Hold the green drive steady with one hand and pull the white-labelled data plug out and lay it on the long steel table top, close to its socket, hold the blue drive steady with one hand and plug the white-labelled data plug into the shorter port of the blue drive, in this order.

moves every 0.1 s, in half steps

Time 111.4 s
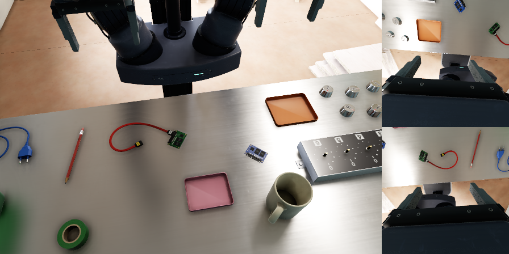C554 R453581362500600500401500484110e412530428 L547581382500600500401500484110e559530458

R500498502500500500492 L500498502500500500496
R504504502500496500500 L490504499496508500500
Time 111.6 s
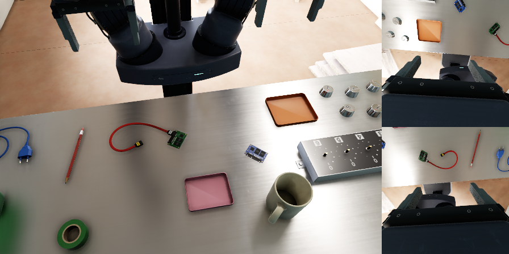C554 R453581362500600500401500484109e412530428 L547581381500600500401500485110e560530458

R512514501500490500483 L477512491492522498493
R516520501500484500500 L473518489488532499500
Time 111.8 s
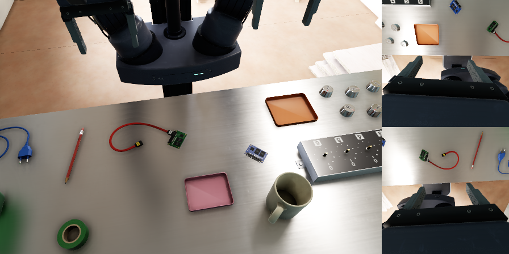C554 R455583362500600500402500479093e412531428 L544583380500600496400500495103e559530459

R516522499500482500492 L477520491488534501496
R518524499500482500500 L484520495488534501500
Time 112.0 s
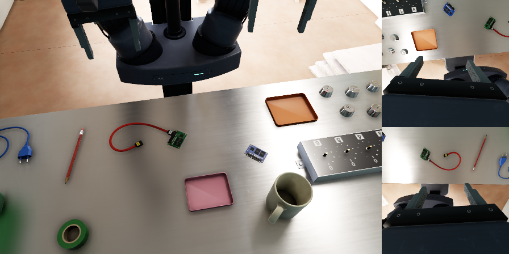C554 R457586362500600500404500472085e412531427 L542586379499600492400500508099e560530460

R518528499500482500492 L488520495486534501497
R518528499498482500500 L494522496486534503500
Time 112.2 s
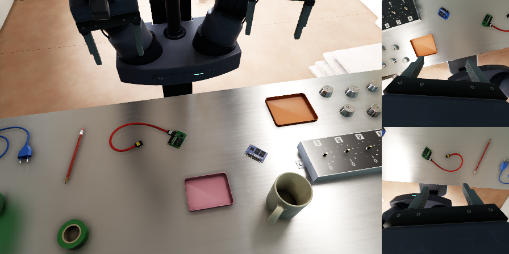C554 R459589362500600500406500466077e413531425 L541588378498599487402500521096e560530462

R518528499498482500492 L496524498488534505496
R520532501500482500500 L498524498488534505500
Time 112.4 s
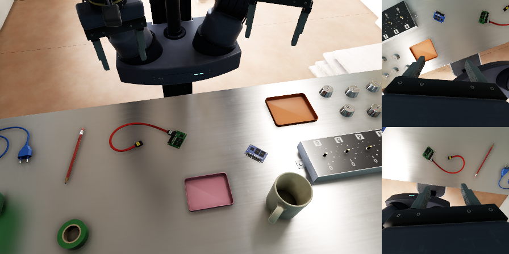C554 R461592361499600500409499460069e414531424 L541591378494598483406500533092e560530464

R518534499500482500492 L496526498488534505497
R518534499500482500500 L496528498488534505500
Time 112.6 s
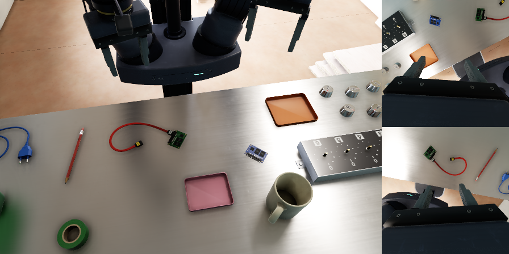C554 R463596361499600500412499453061e415531423 L540594377490598480411500545089e561530465

R518534499500482498491 L494528496488534507497
R518536501500482498500 L490530493488534507500
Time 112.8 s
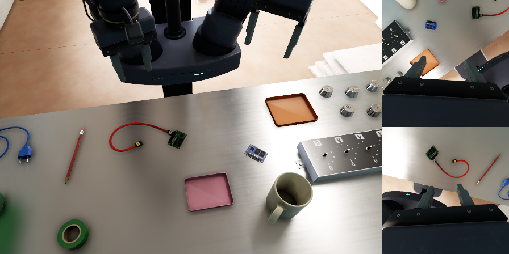C554 R465600361500600500415500448052e415532421 L540597377485596478417500556086e561530466

R518540501500482500492 L485532491488534507496
R518542499500482500500 L481532487488534509500
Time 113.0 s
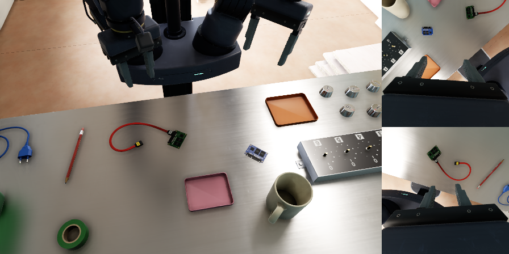C554 R467604361500600500419500442044e416532419 L538601375479595476425500566082e561530466

R518542499498482500492 L477534485490534509497
R518544499498482500500 L469534482492536508500
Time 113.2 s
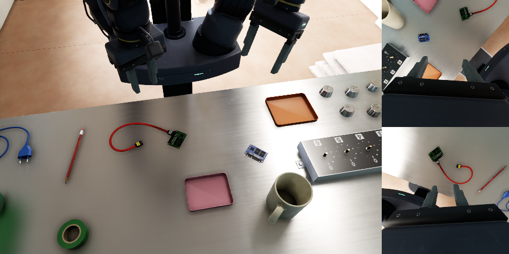C554 R469609360499600500423499436036e417533417 L535605373473593476434500575079e561530464

R518544499500482500500 L463536478493536510496
R516546499500482498500 L456536472493534510500
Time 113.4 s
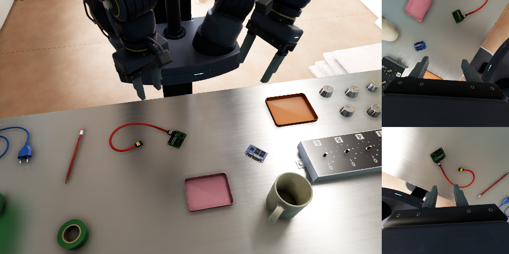C554 R471614360499600500427500431036e419533415 L531609370466591478445500584075e561531459

R514544499500482498500 L450536471493534510500
R514546501500482500500 L444536471493534512500
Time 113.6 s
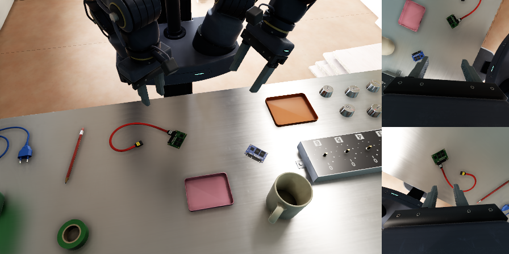C554 R473619360500600500432500427036e420534412 L526613367460590481456500590075e561531452

R514548501500482500497 L438540467495534512500
R514548499500482500500 L434540466495534512500
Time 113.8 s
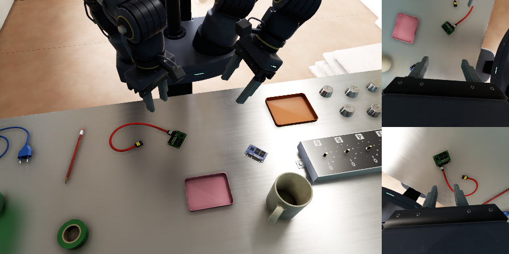C554 R474625359500600500437500422036e421535410 L519617363454587485468500595075e561533444

R512548499500482500500 L432540470495534512500
R510548501498482500500 L428542472497534512500
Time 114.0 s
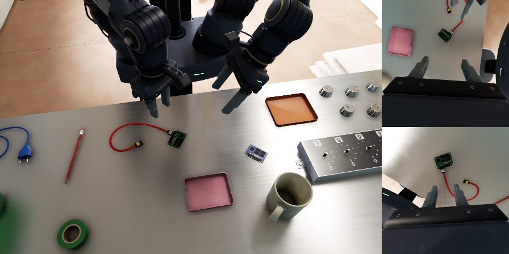C554 R476630359500600500443500418035e423537407 L511622360448585490481500598075e561536435

R508546502498484500500 L428540474497534512500
R508542500500486498500 L429542478499534514500
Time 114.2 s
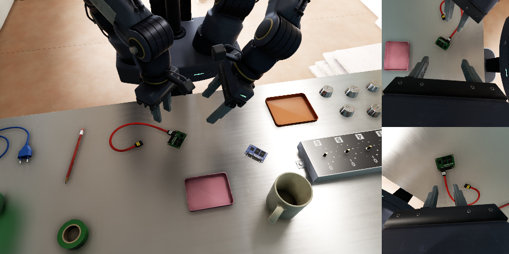C554 R477635359500600500448500415033e424538404 L504626357443582496493500600075e561540426

R508540500500486498500 L431542482499534514500
R506536502500488500500 L435544486501534514500
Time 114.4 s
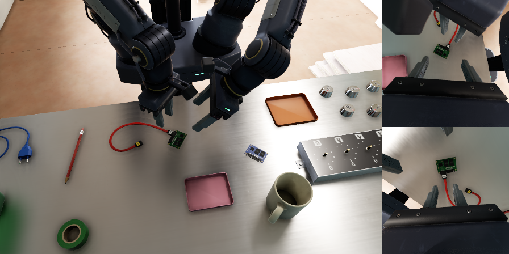C554 R477640359500600500452500412033e425539402 L496631355439579504507500600075e560545417

R504532502500490500500 L441544491501534512500
R502528500500490500500 L452544497501534512500
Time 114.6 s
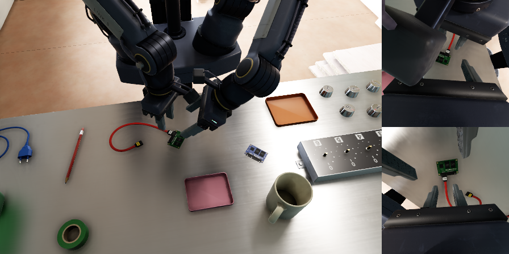C554 R478643359500600500455500410033e426541400 L490636354437576513520500598075e559551409

R502526502500492500500 L458546498503534512500
R502520502498494500500 L470542498503528512500
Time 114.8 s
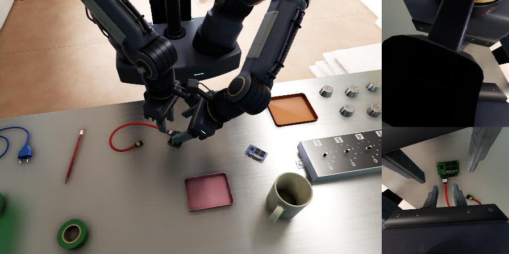C554 R478646359500600500458500409033e427542398 L486641353436573522531499595075e557558402

R502516502 L478538501503524510500
R502510502500496500500 L488526501500516506500
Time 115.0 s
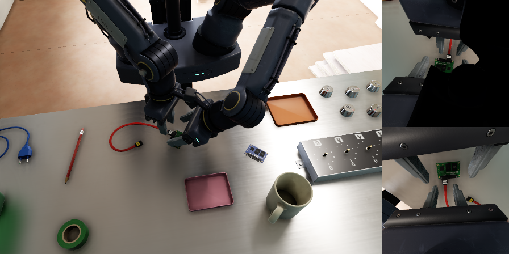C554 R478647359500600500459500409033e427542397 L484645353435571528539500592075e556563397

L496512500
R500500502500500500500
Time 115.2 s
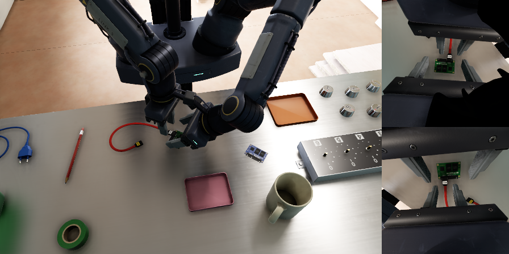C554 R478648359500600500460500408033e428543397 L484646353435571528540500591075e556566396

hold
hold
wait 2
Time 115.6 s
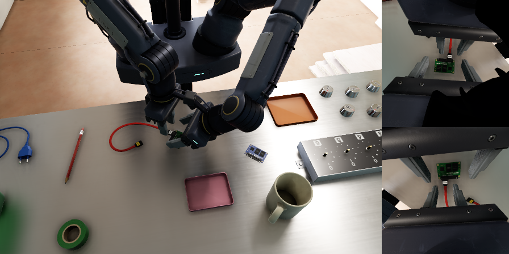C554 R478648359500600500460500409033e428543397 L484646353435571528540500592075e556565396

R498496504 L498496504
hold
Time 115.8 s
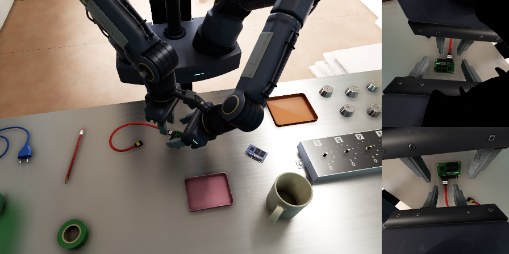C554 R478648359500600500460500409033e428543397 L484646353435571528540500592075e556565396

hold
hold
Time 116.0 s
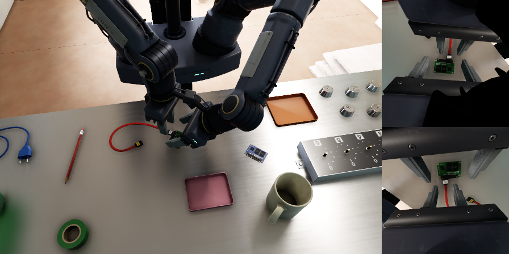C554 R478648359500600500460500409033e427542397 L484646353435571528540500592075e556565396

R502512502500500500493 L500512502502502500491
R502524500500502500500 L500524502502504500500
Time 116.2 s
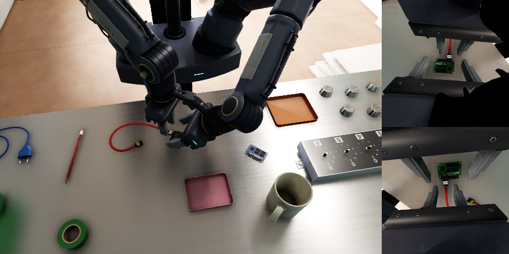C554 R478649359500600500459500409033e428543397 L484648354435571529541500591075e556566395

R502526500 L500528500
R502522502 L500524500
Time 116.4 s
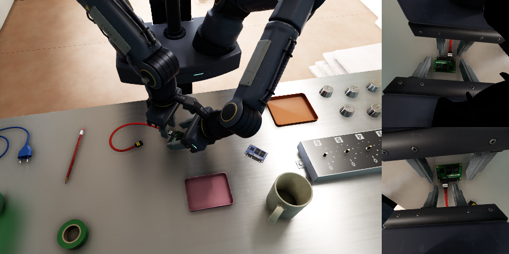C554 R479652359500600500459500409026e429544395 L484651353436570530542499591066e556568394

R500516502 L500518502
R500510502 L502512502
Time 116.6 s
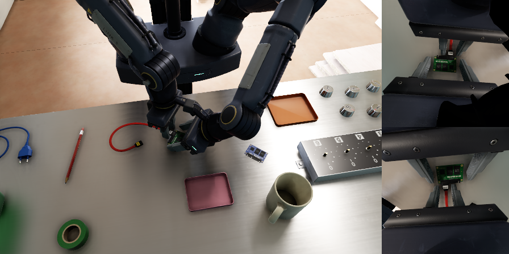C554 R479654359500600500459500409026e430545394 L484652353436570530542500591066e556569393

hold
L500504502
hold
R498500500500500500496 L500504502500500498492
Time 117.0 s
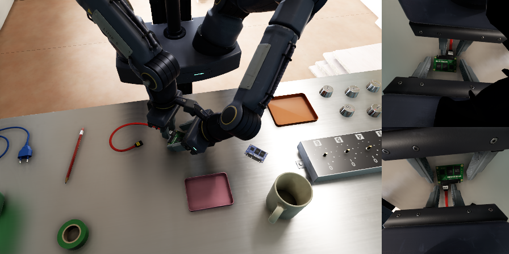C554 R479654359500600500459500409026e430545394 L484652353435570530542500591066e556570393

hold
hold
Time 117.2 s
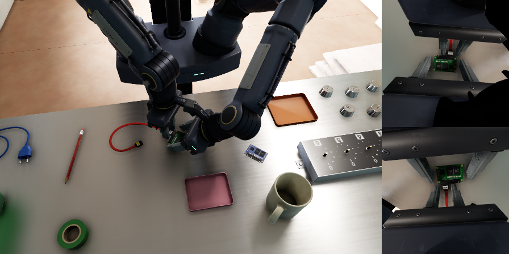C554 R479654359500600500459500409026e430545394 L484652353435570530542500591066e556570393

hold
R500500502
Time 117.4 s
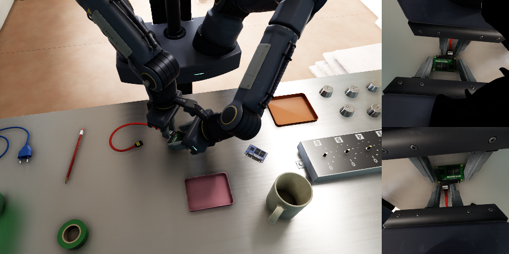C554 R479654359500600500459500409022e430545394 L484652353436570530542500591057e556570393

hold
R500500502500500500496 L500504502500500500496
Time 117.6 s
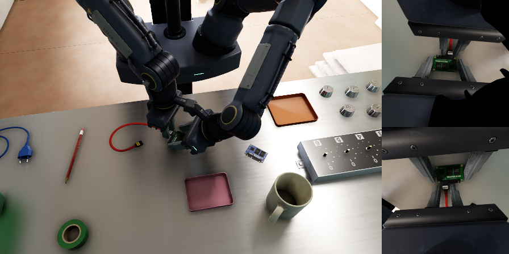C554 R479654359500600500459500409018e430545394 L484652353436570530542500591054e556570393

hold
hold
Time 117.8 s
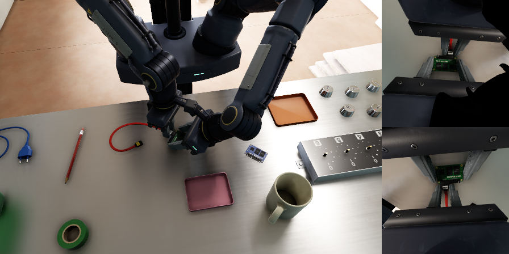C554 R479654359500600500459500409018e430545394 L484652353435570530542500591054e556570393

R500500502500500500496 L500504502500500498496
hold
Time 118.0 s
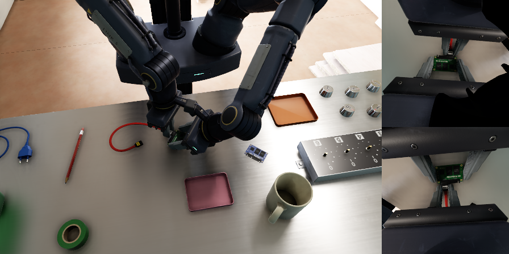C554 R479654359500600500459500409014e430545394 L484652353435570530542500591053e556570393

R500502502500500500486 L500504502500500498490
L500504502500500498490
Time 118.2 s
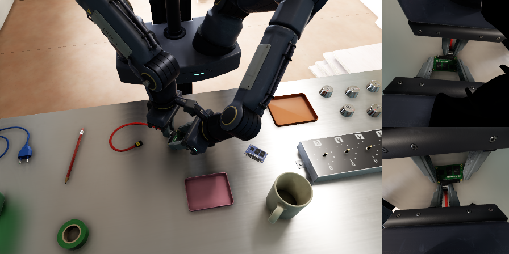C554 R479654359500600500459500409013e430545394 L484652353436570530542500591053e556570393

L500504502500500498490
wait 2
R496500504
R492498504
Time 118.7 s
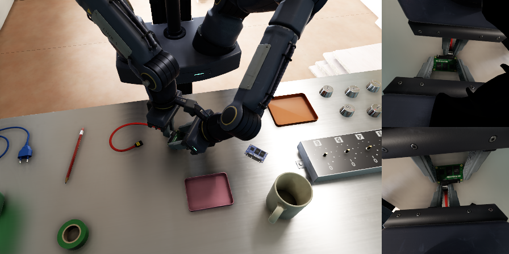C554 R479654359500600500459500409013e430545394 L484652353435570530542500591053e556570393

R488498507 L502504502e494498498
R484498509 L506504500e494498498
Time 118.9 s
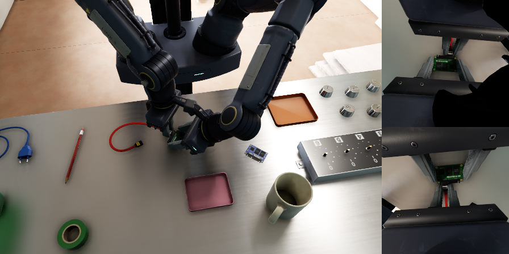C554 R478654359501600500459500409013e429545394 L484652353435570530542500591053e555570393

R483498511
R479498511 L508504500
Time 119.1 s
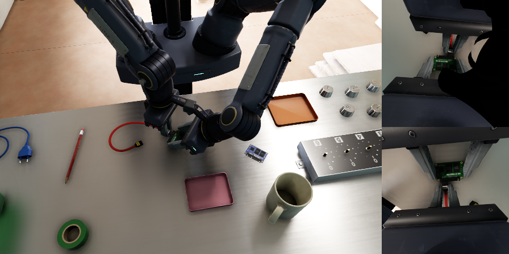C554 R476654360500600500459500409013e428544395 L484652353435570530542500591053e555569393

R479498511 L506504500
R484500509 L500504502
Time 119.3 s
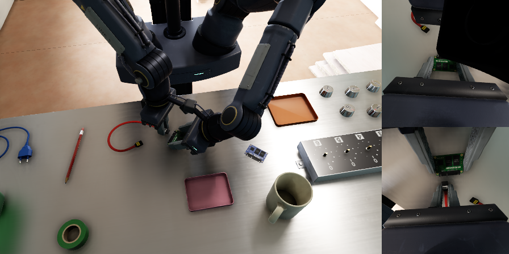C554 R474654361500600500459500409013e427543396 L484652353436570530542500591053e555569393

R484500509 L498504502
R486500507500500500521
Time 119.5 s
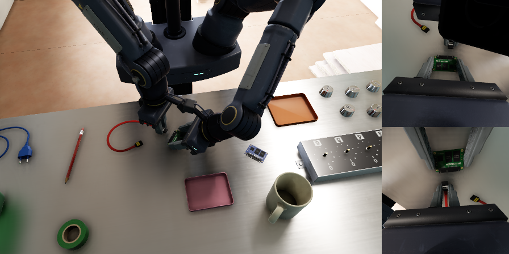C554 R473654362500600500459500409013e426543396 L484652353436570530542500591053e555569393

R490500505
hold
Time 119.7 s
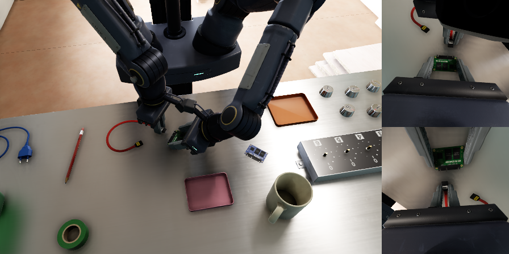C554 R472654362500600500459500409013e425543397 L484652353436570530542500591053e555569393

hold
hold
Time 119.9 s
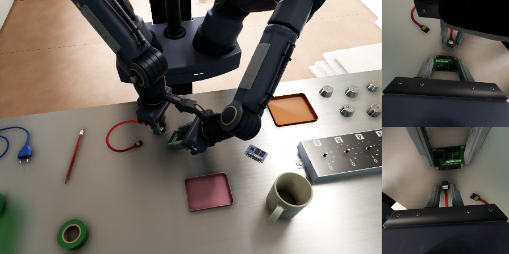C554 R472654362500600500459500409031e425543397 L484652353436571530542500591053e555569393

hold
hold
hold
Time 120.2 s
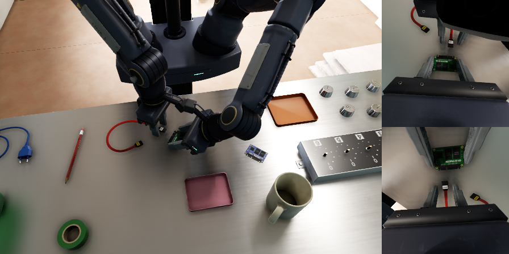C554 R472654362500600500459500409034e425543397 L484652353436570530542500591053e555569393

R500492502 L498504502500498500521
R500484502
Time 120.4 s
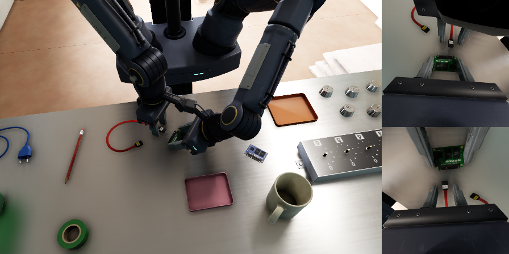C554 R472654362500600500459500409034e425542397 L484652353435570530542500591053e555569393

R500476502
R500476502 L498504502500500498500
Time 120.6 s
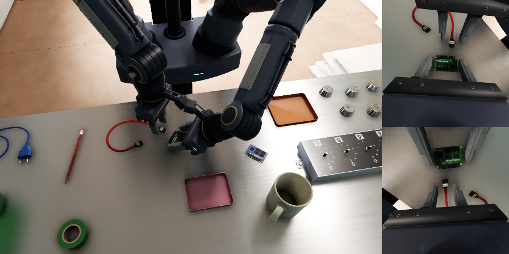C554 R472651362500600500459500409034e425542398 L484652353435570529541500591067e555569393

R500478502
R502482502500502500500 L502502508
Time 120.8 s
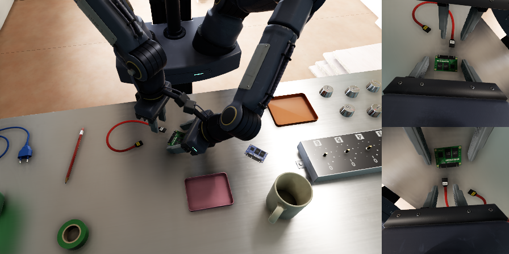C554 R472649362500600500459500409034e424541400 L484652353436571529541500591073e555569393

R502490502 L508488506500496500500
L516474501500490500500
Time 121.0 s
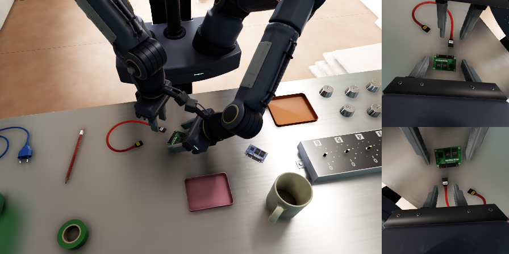C554 R472648362500600500458500409034e424541400 L485651353435571528540500592074e556568394

R500498502 L526468495500480500500
L536474494500470500500
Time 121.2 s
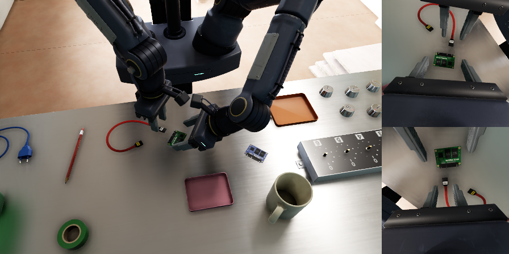C554 R472648362500600500458500409034e424540400 L488648352433571522531500595074e558565397

L544478492500464500500
L547482489500464500500
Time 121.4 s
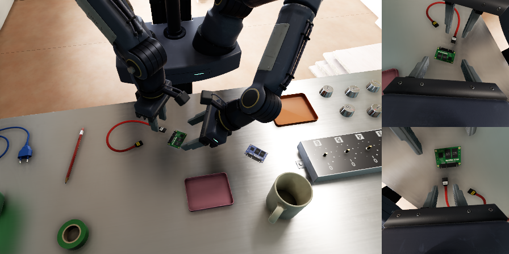C554 R472648362500600500458500409034e424540400 L493646351430571513518500598074e562562401

L553484489500464500500
L557486489500464500500
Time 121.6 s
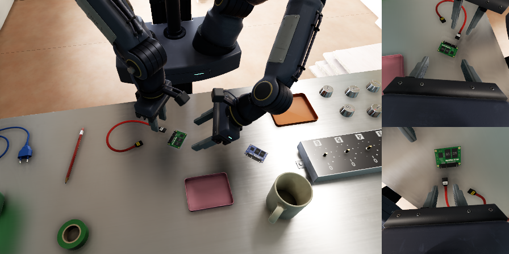C554 R472648362500600500458500409034e424540400 L499644350429571504505500600074e566559405

L561488487500464500500
L563490484500464500500
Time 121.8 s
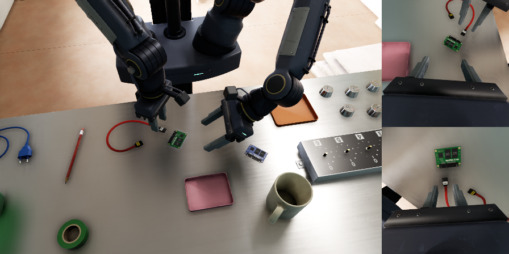C554 R472648362500600500458500409034e424540400 L506643348429571494491500600074e569556410

L565492486500462500500
L565496486500462498500
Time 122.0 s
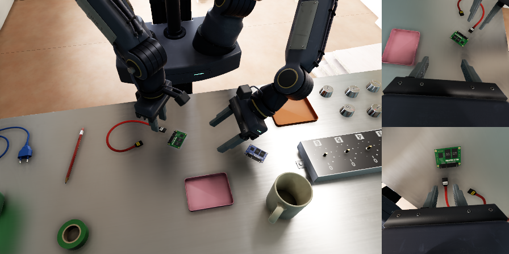C554 R472648362500600500458500409034e424541400 L513642346431571484477500597074e572554414

L565498486500464498500
L561498487500466500500
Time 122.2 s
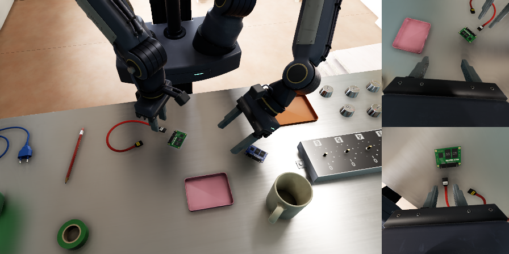C554 R472648362500600500458500409034e424541400 L520642345434571475464500593074e574552418

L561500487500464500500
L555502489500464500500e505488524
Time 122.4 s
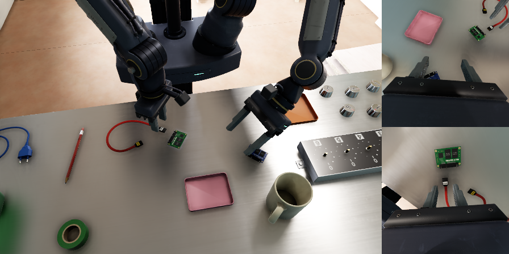C554 R472648362500600500458500409034e424541400 L527643343438571466452499588074e576551421

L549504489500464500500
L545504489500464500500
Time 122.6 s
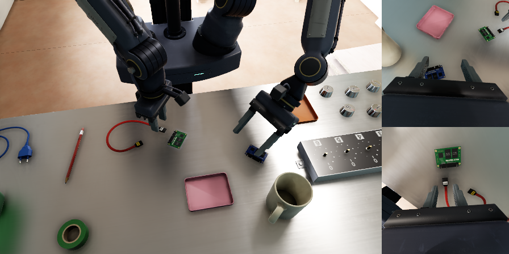C554 R472648362500600500458500409034e424541400 L532643342443571458441499580074e576550423

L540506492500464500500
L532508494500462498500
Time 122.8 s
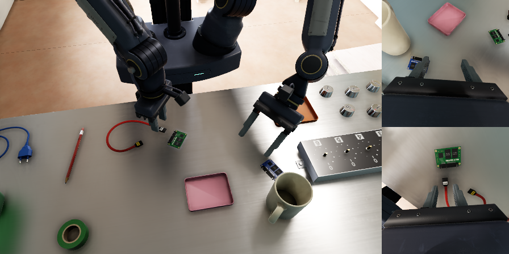C554 R472648362500600500458500409034e424541400 L536644341449571451430499571074e577549425

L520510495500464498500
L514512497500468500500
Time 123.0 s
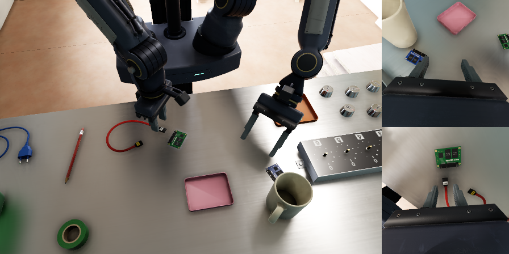C554 R472648362500600500458500409034e424541400 L538645340455571446423500564074e577549427

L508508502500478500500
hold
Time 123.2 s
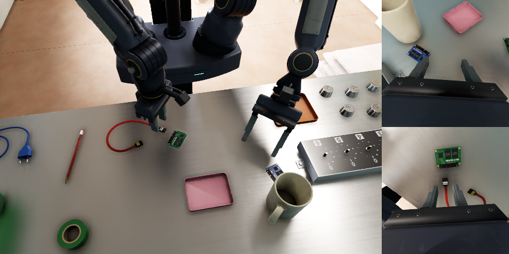C554 R472648362500600500458500409034e424541400 L539646340460571442417499556074e578549427

hold
hold
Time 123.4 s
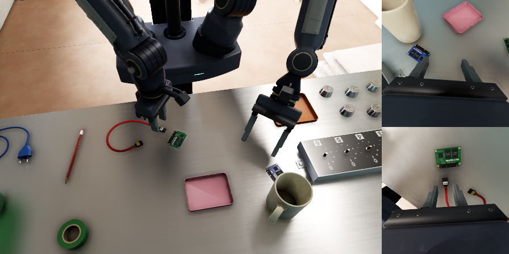C554 R472648362500600500458500409034e424541400 L539646340460571442417500556074e578549427

L512498491500512498500
L525498481500524498496
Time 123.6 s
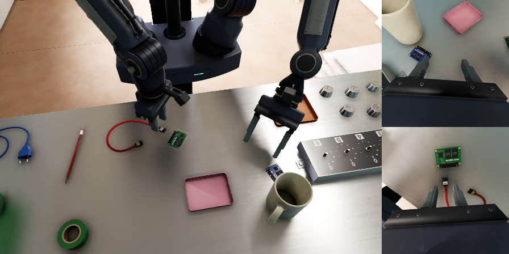C554 R472648362500600500458500409034e424541400 L540646339459571443419500559074e578549427

L533498476500530498500
L533498474502530498494
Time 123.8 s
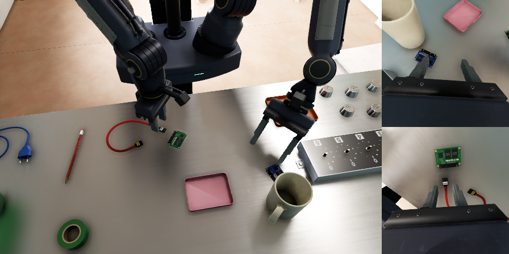C554 R472648362500600500458500409034e424541400 L544646336452572450428501569068e578551424

L532498472502530498500
L530500472502530498500
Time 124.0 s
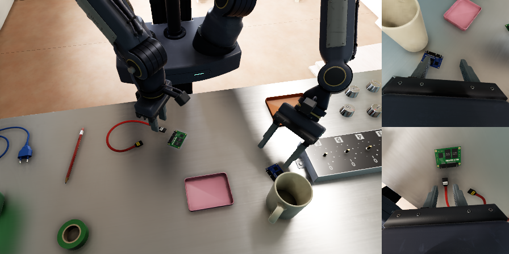C554 R472648362500600500458500409034e424541400 L548646333447573456436500577068e578554421

L528500472502530498500
L524498471502530498500
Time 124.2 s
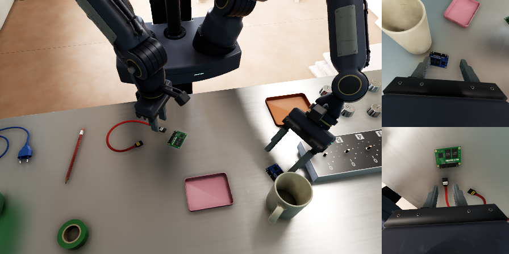C554 R472648362500600500458500409034e424541400 L551646329443573463446500584068e579557417

L517498475500524498500
L511498481500518498500
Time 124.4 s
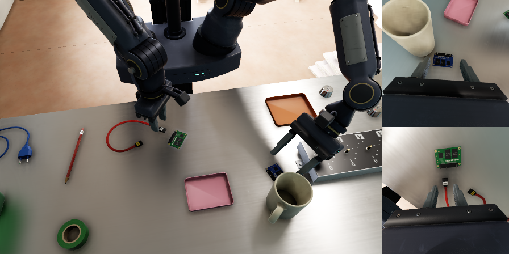C554 R472648362500600500458500409034e424541400 L553646327441574468453500588068e579561413

L503498490500510498500
hold
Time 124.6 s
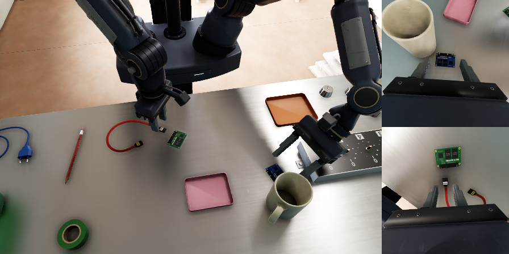C554 R472648362500600500458500409034e424541400 L553646326440574470456500590068e579563411

hold
hold
hold
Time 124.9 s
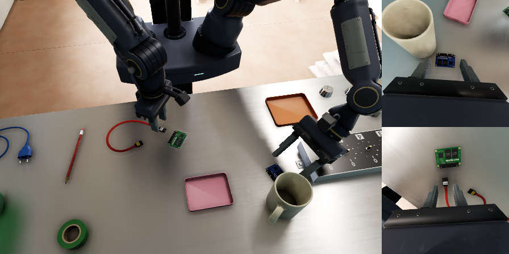C554 R472648362500600500458500409034e424541400 L553646326440574470456500590068e579563411

R498510502498500500489 L494510500500500500495
R498522502 L490522501
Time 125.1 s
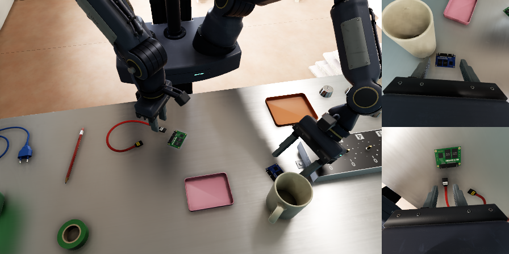C554 R472649362500600500458500409034e424541400 L553647326440574470455500590068e579564411

R498526502 L490526501
R496522502 L494520500
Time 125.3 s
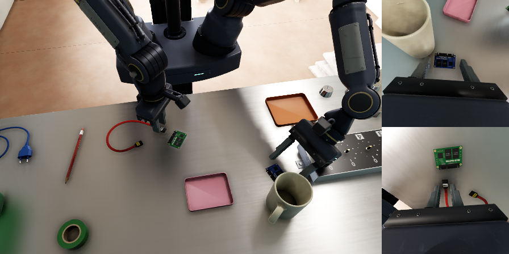C554 R472652362500600500458500409023e425542398 L552650325440574470456500590068e579565410

R498516502 L496514500
R498510502 L498510502
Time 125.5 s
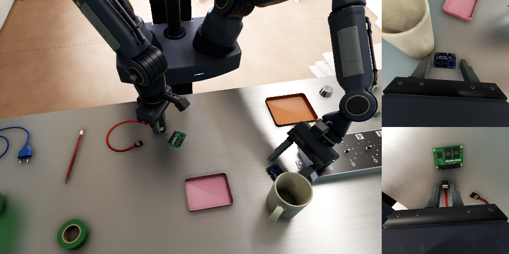C554 R472654362500600500458500409023e425542398 L551652325440574470456500590068e579566409

R500504500
L500500502500500500500
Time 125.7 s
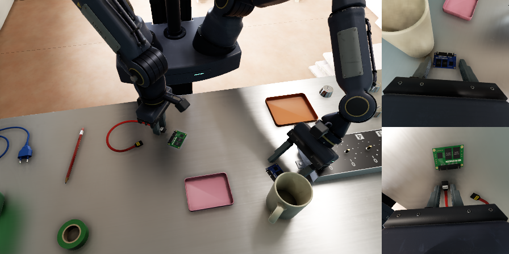C554 R472654362500600500458500409023e425542397 L551652325440574470456500590064e580566409

hold
L500500500500500500495
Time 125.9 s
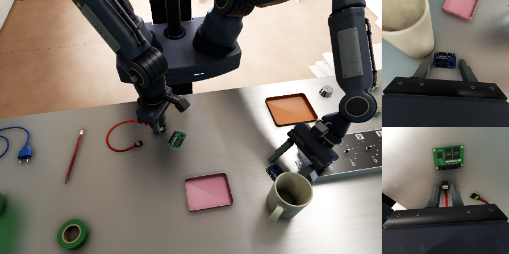C554 R472654362500600500458500409023e426543397 L551652325440574470456500590063e580567409

hold
hold
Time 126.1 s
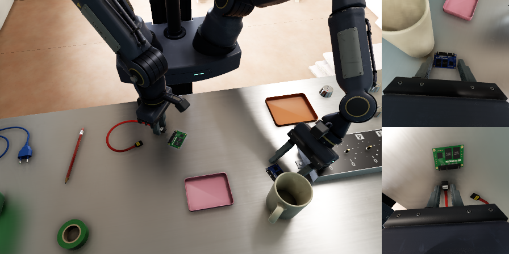C554 R472654362500600500458500409023e426543397 L551652325440574470456500590058e580567409

R500500500500500500495 L498500502500500500496
hold
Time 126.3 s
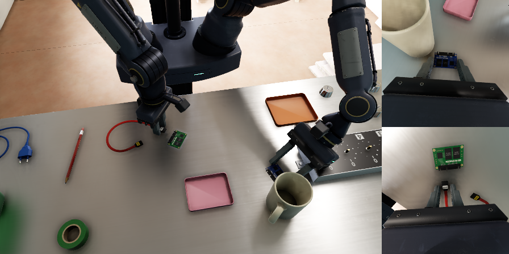C554 R472654362500600500458500409023e426543397 L551652325440574470455500590054e580567409

hold
R498500502
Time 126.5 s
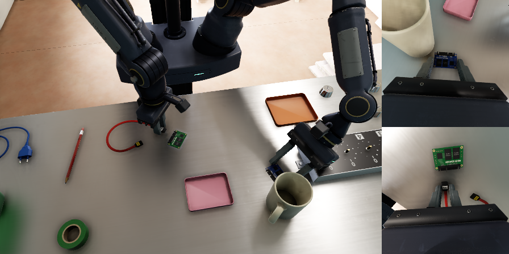C554 R472654362500600500458500409018e426543397 L551652325440574470455500590054e580567409

R498500502500500500496 L498500502500500500496
hold
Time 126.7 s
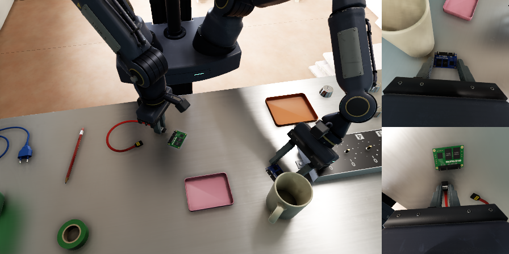C554 R472654362500600500458500409014e425543397 L551652325440574470455500590054e580567409

hold
R498500502498500500493 L498500502500500500490
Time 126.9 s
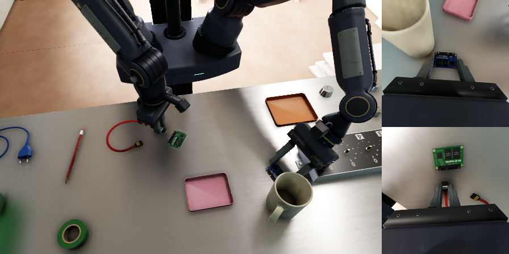C554 R472654362500600500458500409014e426543397 L551652325440574470455500590053e580567409

R498500502498500500493
R498500502500500500493
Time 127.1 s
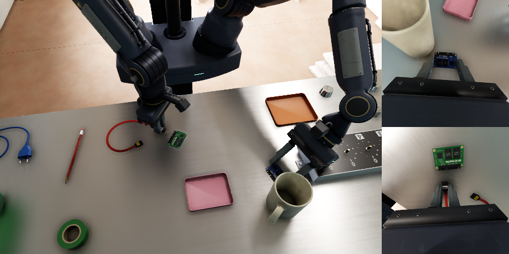C554 R472654362500600499458499409013e426542397 L551652325440574470455500590053e580567409

hold
hold
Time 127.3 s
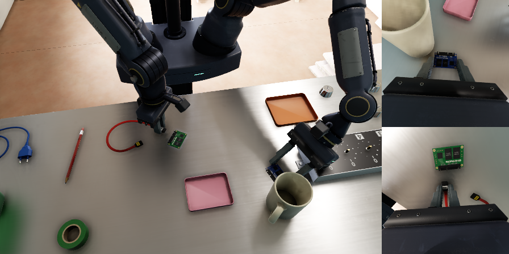C554 R472654362500600500458500409013e425543397 L551652325439574470455500590053e580567409

R501486490500498500500 L498498502
R505472476500496500500 L498494504
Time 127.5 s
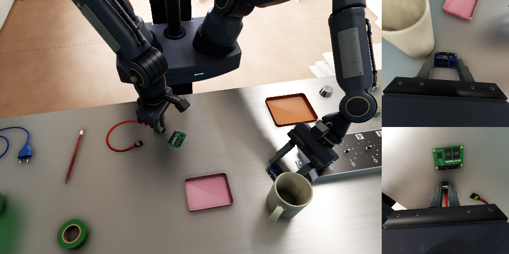C554 R472653361500600500458500409013e425543397 L551652325440574470455500590053e580567409

R510468457500488500500 L494494508
R513474441500480500500 L491494515500498498500
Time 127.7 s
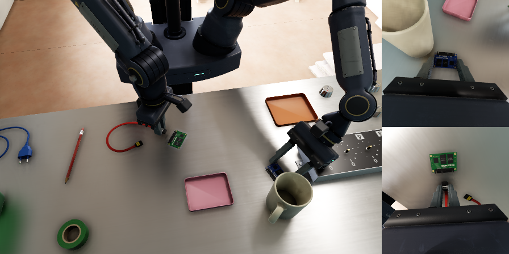C554 R473650357500600500462500408013e425543397 L551652326440574470455500590053e580566409

R518486429500474500500 L487496521
R520496425498472500500 L485496525500496500500e495480512
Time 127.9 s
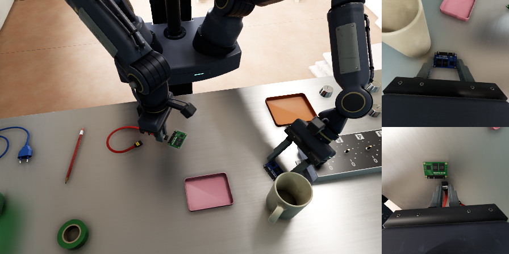C554 R475648349500600500471500404013e426546393 L550652328440574469455500589053e580564411

R524500427498472500500 L486498529
R530498432498472498500 L484498531500496500500
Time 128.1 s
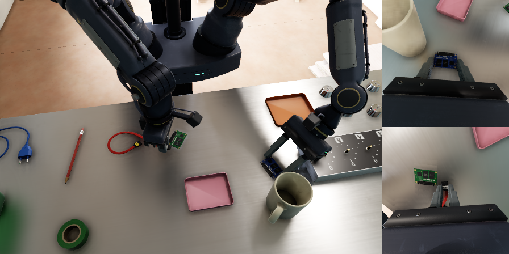C554 R478648341500600500481500402013e428550388 L548652331441574468453500588053e579562413

R541498448498472498500 L485498527
R552498461498472500500 L487498521500498500500
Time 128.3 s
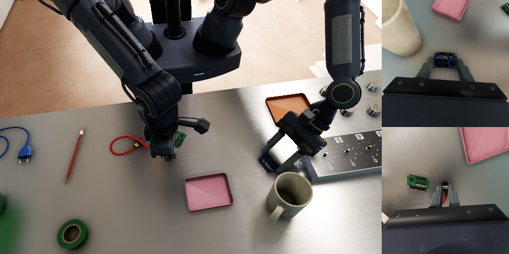C554 R482648335500600500491500400013e431554384 L547652334441574468452500588053e579560415

R567498474500470500500 L491500515
R573500484500470500500 L494502508
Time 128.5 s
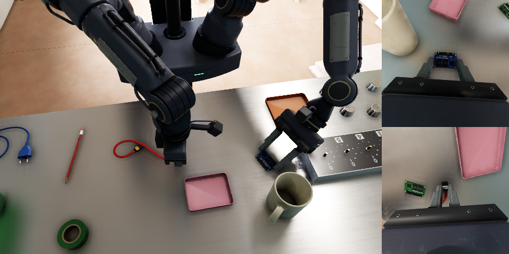C554 R489648331500600500503500400013e436558381 L546652335441574467452500587053e579559416

R578500490498472500500 L498502504
R580498493498472500500 L498504502
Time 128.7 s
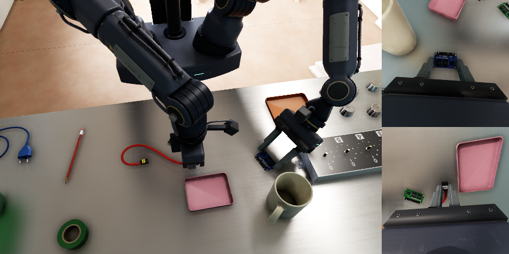C554 R497648330500600500514500401013e442562379 L546652335441574468452500588053e579559416

R582498495500472500500 L500502502500498500500
R580500497500472500500
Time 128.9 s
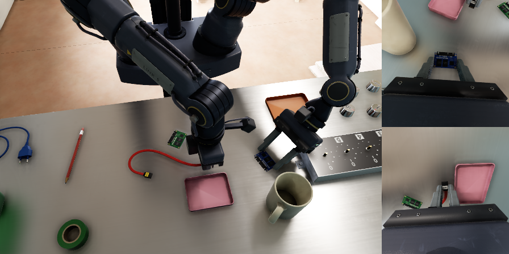C554 R506648329500600500524500403013e449565378 L546652335441574467451500587053e580559416

R580502497498472498500
R576502496498474498500
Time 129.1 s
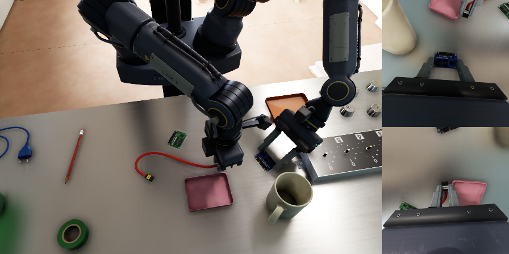C554 R515648329500600500534500406013e456570377 L546652335441574467451500587053e580559416

R568510498500476500500
R556520503500480500500
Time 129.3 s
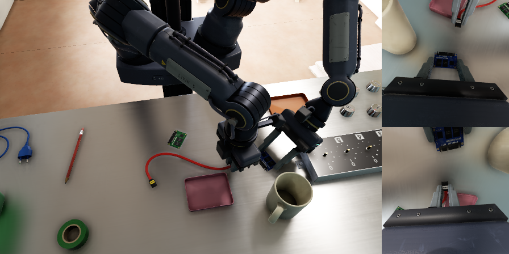C554 R523649328500600500542500409013e463575377 L546652335441574467451500587053e580559416

R545522509498486500500
R535518512498492498500
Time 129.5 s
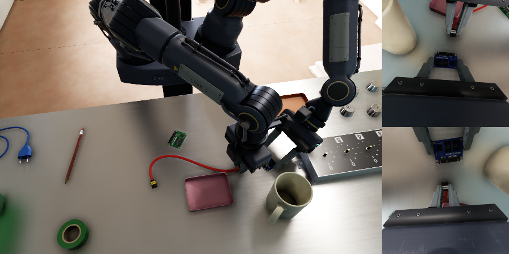C554 R528652329499600500547500412013e467578377 L546652335441574467451500587053e580559416

R525512513500496498500
R517506511
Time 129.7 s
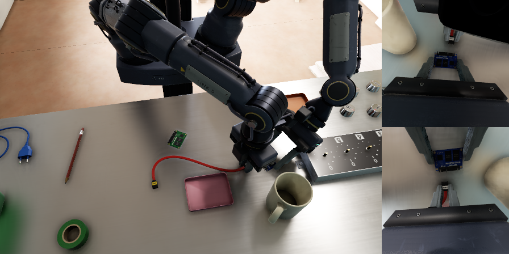C554 R531653330500600500549500413013e470580378 L546652335441574467451500587053e580559416

R513504511
R508502508
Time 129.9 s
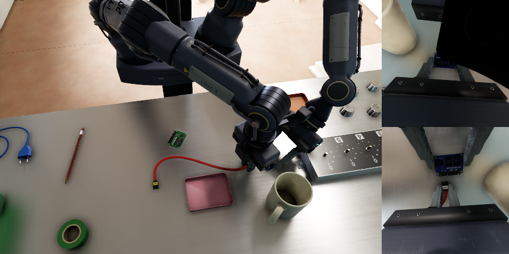C554 R533654331500600500549500413013e471581378 L546652335441574467451500587053e580559416

hold
R500498502
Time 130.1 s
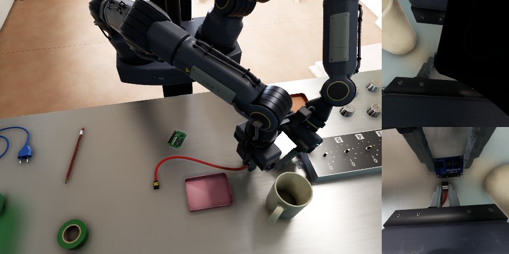C554 R533654332500600500549500413013e471581378 L546652335441574467451500587053e580559416

hold
hold
hold
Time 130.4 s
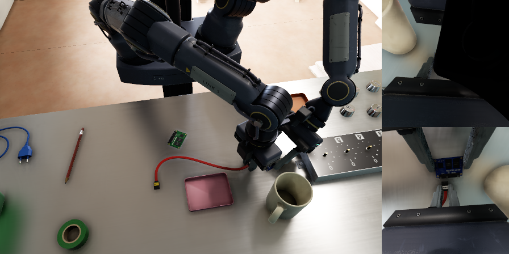C554 R533654332500600500549500413013e472581378 L546652335441574467451500587053e580559416

hold
R496498502
R494498502
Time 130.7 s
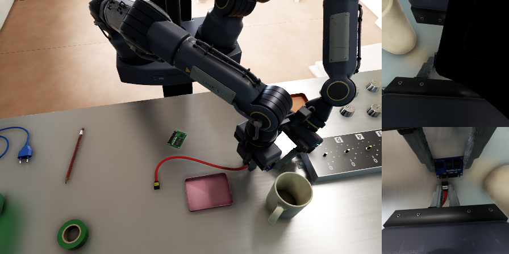C554 R533654332500600500549500413013e471581378 L546652335441574467451500587053e580559416

hold
hold
hold
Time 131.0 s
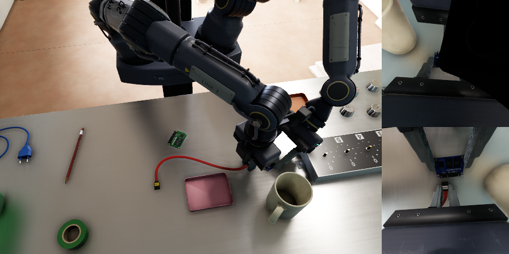C554 R533654332500600500549500413013e471581378 L546652335441574467451500587053e580559416

hold
R502498502
R504498502
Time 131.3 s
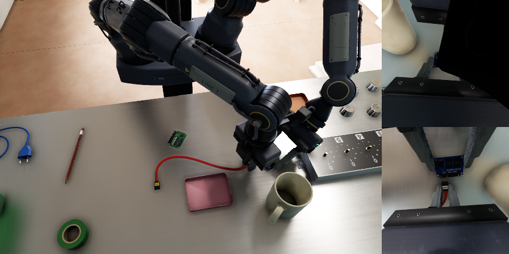C554 R533654332500600500549500413013e471581378 L546652335441574467451500587053e580559416

hold
hold
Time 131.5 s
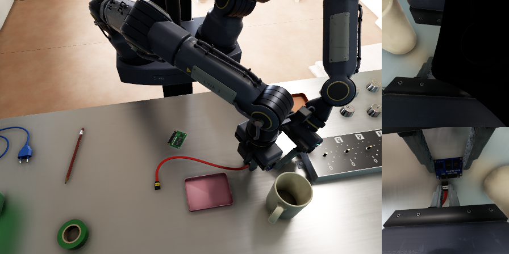C554 R534654332500600500549500413013e472581379 L546652335441574467451500587053e580559416

hold
R500498504
R502498506
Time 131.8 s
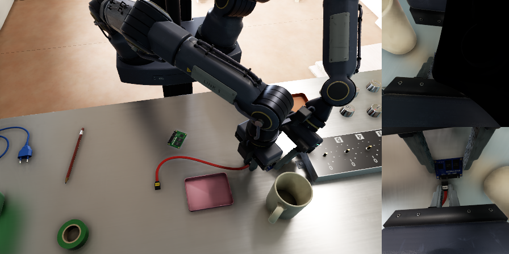C554 R534654332500600500549500413013e472581379 L546652335441574467451500587053e580559416

R504500508
R504500508
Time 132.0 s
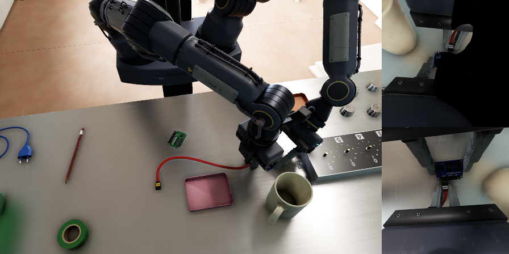C554 R535654332500600500549500413013e472581379 L546652335441574467451500587053e580559416

R506498508 L496500500
R508498508 L494500500
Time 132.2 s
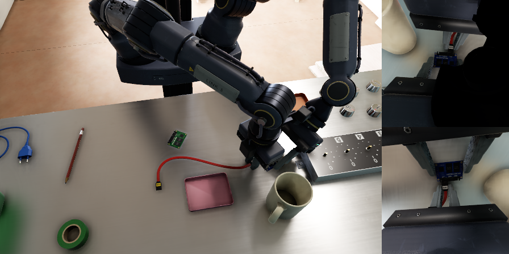C554 R535654333500600500549500413013e473581379 L546652335442574467451500587053e580559416

R513498509 L492500498
R515498513 L490500497
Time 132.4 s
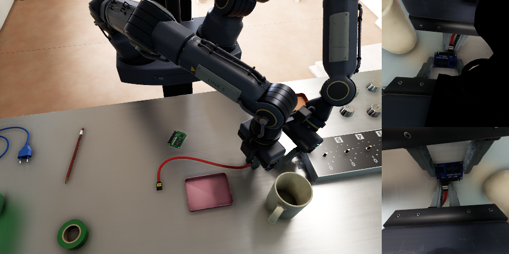C554 R536654333499600499549500413013e474582379 L546652335442575467451500587053e579559416

R519498515 L488500497
R521498517 L484500495
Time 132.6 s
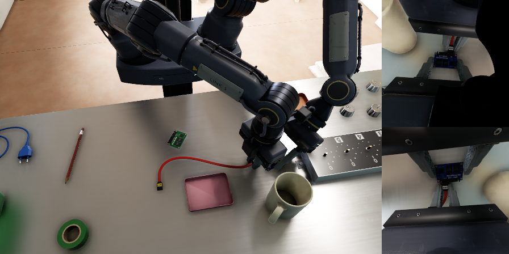C554 R536654333498600499548500413013e475582380 L546652335443575468451500587053e579559415

R519498515502498496500
hold
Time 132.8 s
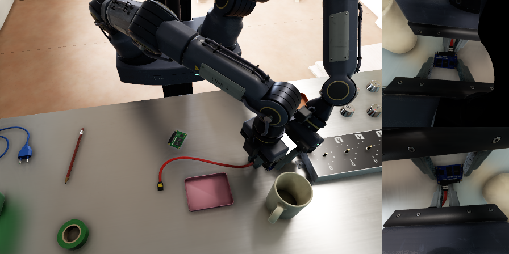C554 R537654333498600499549500413013e476582380 L546652335443575468451500587053e579559415

hold
hold
hold
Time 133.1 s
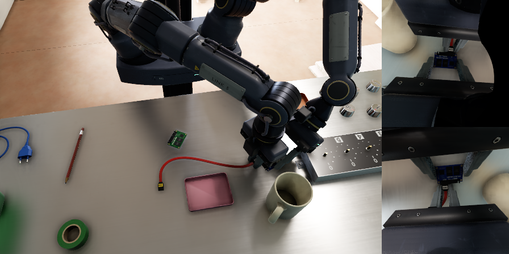C554 R537654333498600499549500413013e476582380 L546652335443575468451500587053e579559415

R509498510 L488500497
R502498506 L492500498
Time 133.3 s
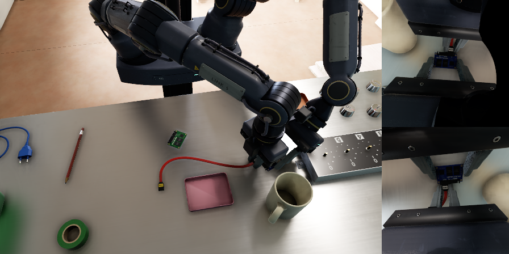C554 R537654333499600499549500413013e475582380 L546652335442575468451500587053e579559415

R498498502 L496500500
R494498500 L500500502
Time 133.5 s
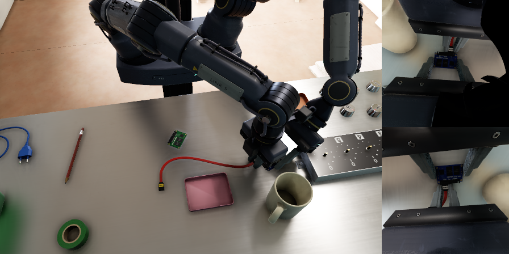C554 R537654333500600500549500413013e475582380 L546652335442574467451500587053e579559416

R492498500
hold
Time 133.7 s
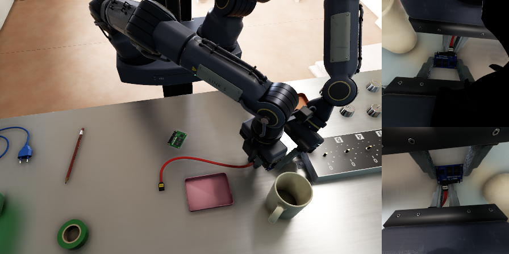C554 R537654334500600500549500413013e474582380 L546652335441574467451500587053e580559416

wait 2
R496498500
R498498502500500500521 L500500502500500500521
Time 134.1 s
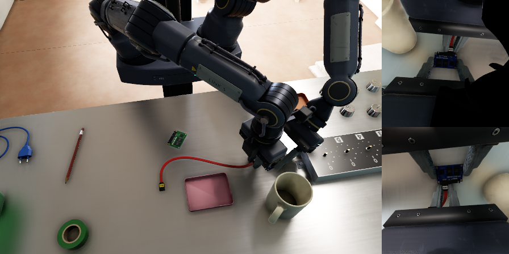C554 R537654334500600500549500413013e474582380 L546652336441574467451500587053e580559416

hold
hold
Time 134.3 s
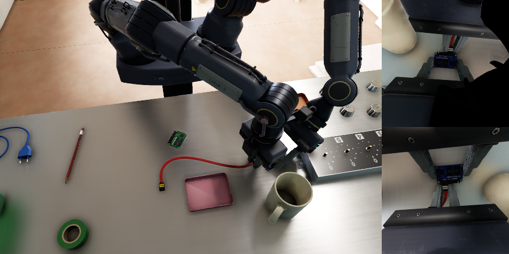C554 R537654334500600500549500413013e474582380 L546652336441574467451500587053e580559416

hold
hold
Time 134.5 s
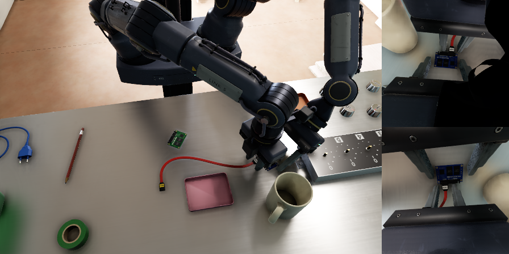C554 R537654334500600500549500413034e474582380 L547652335441574467451500587072e580559416

L496502502
L494500504
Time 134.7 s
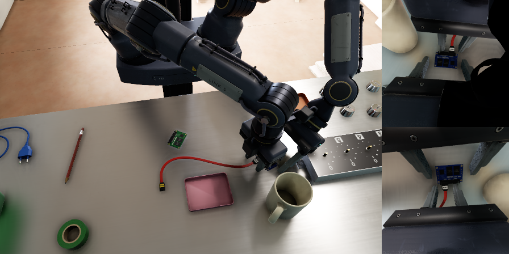C554 R537654334500600500549500413034e474582380 L547652335441574467451500587073e580559416

R498490502 L494494502
R498480502 L496482502
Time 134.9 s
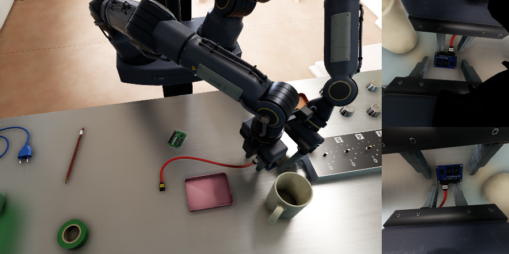C554 R537653334500600500549500413034e474582380 L546652335441574467451500587074e580559416

R496464502 L500464502
R494448500 L502446504
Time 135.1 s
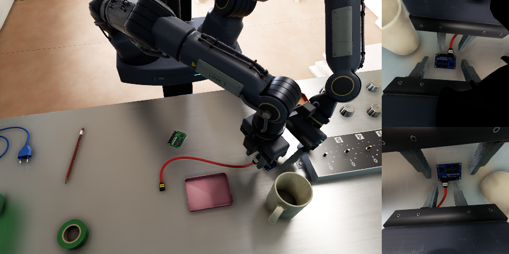C554 R537649334500600500549500413034e474580380 L547647336441574467451500587074e579557417

R488434497 L506434508
R484426493 L511426509
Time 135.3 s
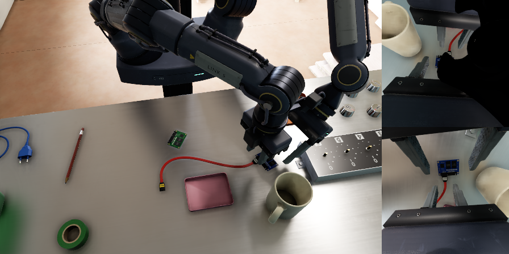C554 R536643333500600500549500413034e473578381 L548642336441574467451500587074e578554420

R482428495 L513428509
R484436495 L513436509
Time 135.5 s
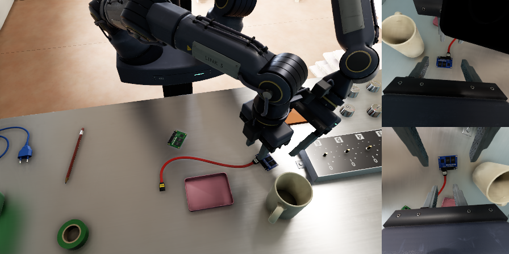C554 R534634332501600500549500413034e473575382 L550633337441574467451500587074e577550424

R486450495 L510450507
R488466497 L506464506
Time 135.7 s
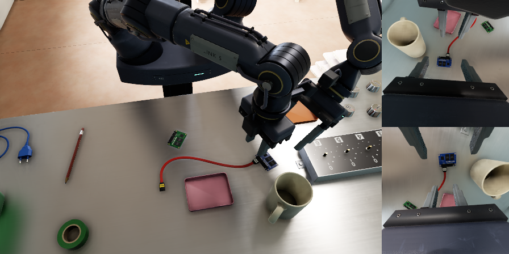C554 R533629331500600500549500413034e473574383 L551628338441574467451500587074e576548426

R492482498 L502480504
hold
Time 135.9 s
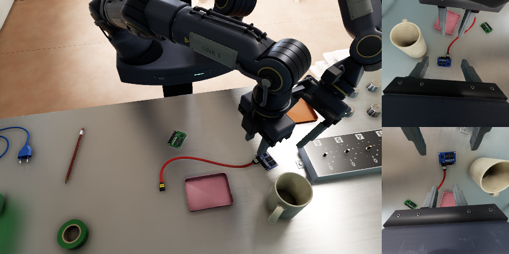C554 R532628331501600500549500413034e473574383 L551626338441574467451500587074e576547427

hold
hold
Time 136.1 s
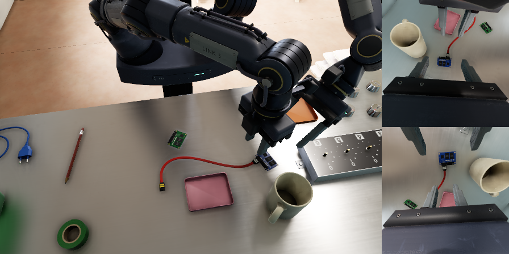C554 R532628331500600500549500413034e473574383 L551626338441574467451500587074e576547427

hold
hold
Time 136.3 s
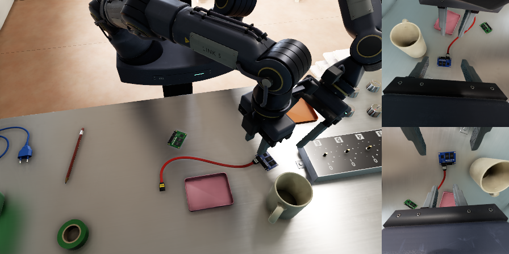C554 R532628331500600500549500413034e473574383 L551626338441574467451500587074e576547427

L496498502
hold
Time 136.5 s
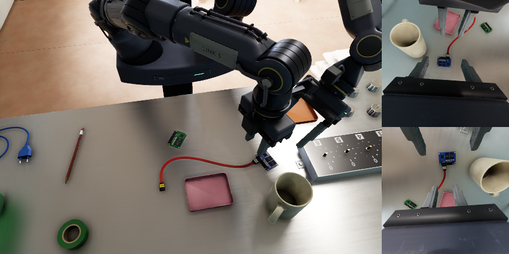C554 R532628331500600500549500413034e473574383 L551626338441574467451500587074e576547427

L496498502
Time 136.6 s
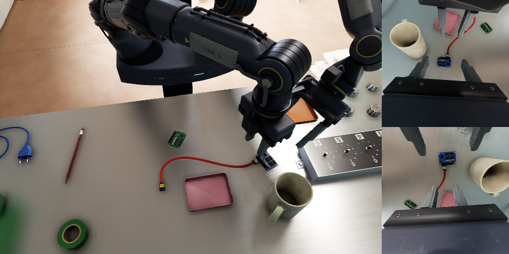C554 R532628331500600500549500413034e473574383 L551626338441574467451500587074e576547427

hold
hold
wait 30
done
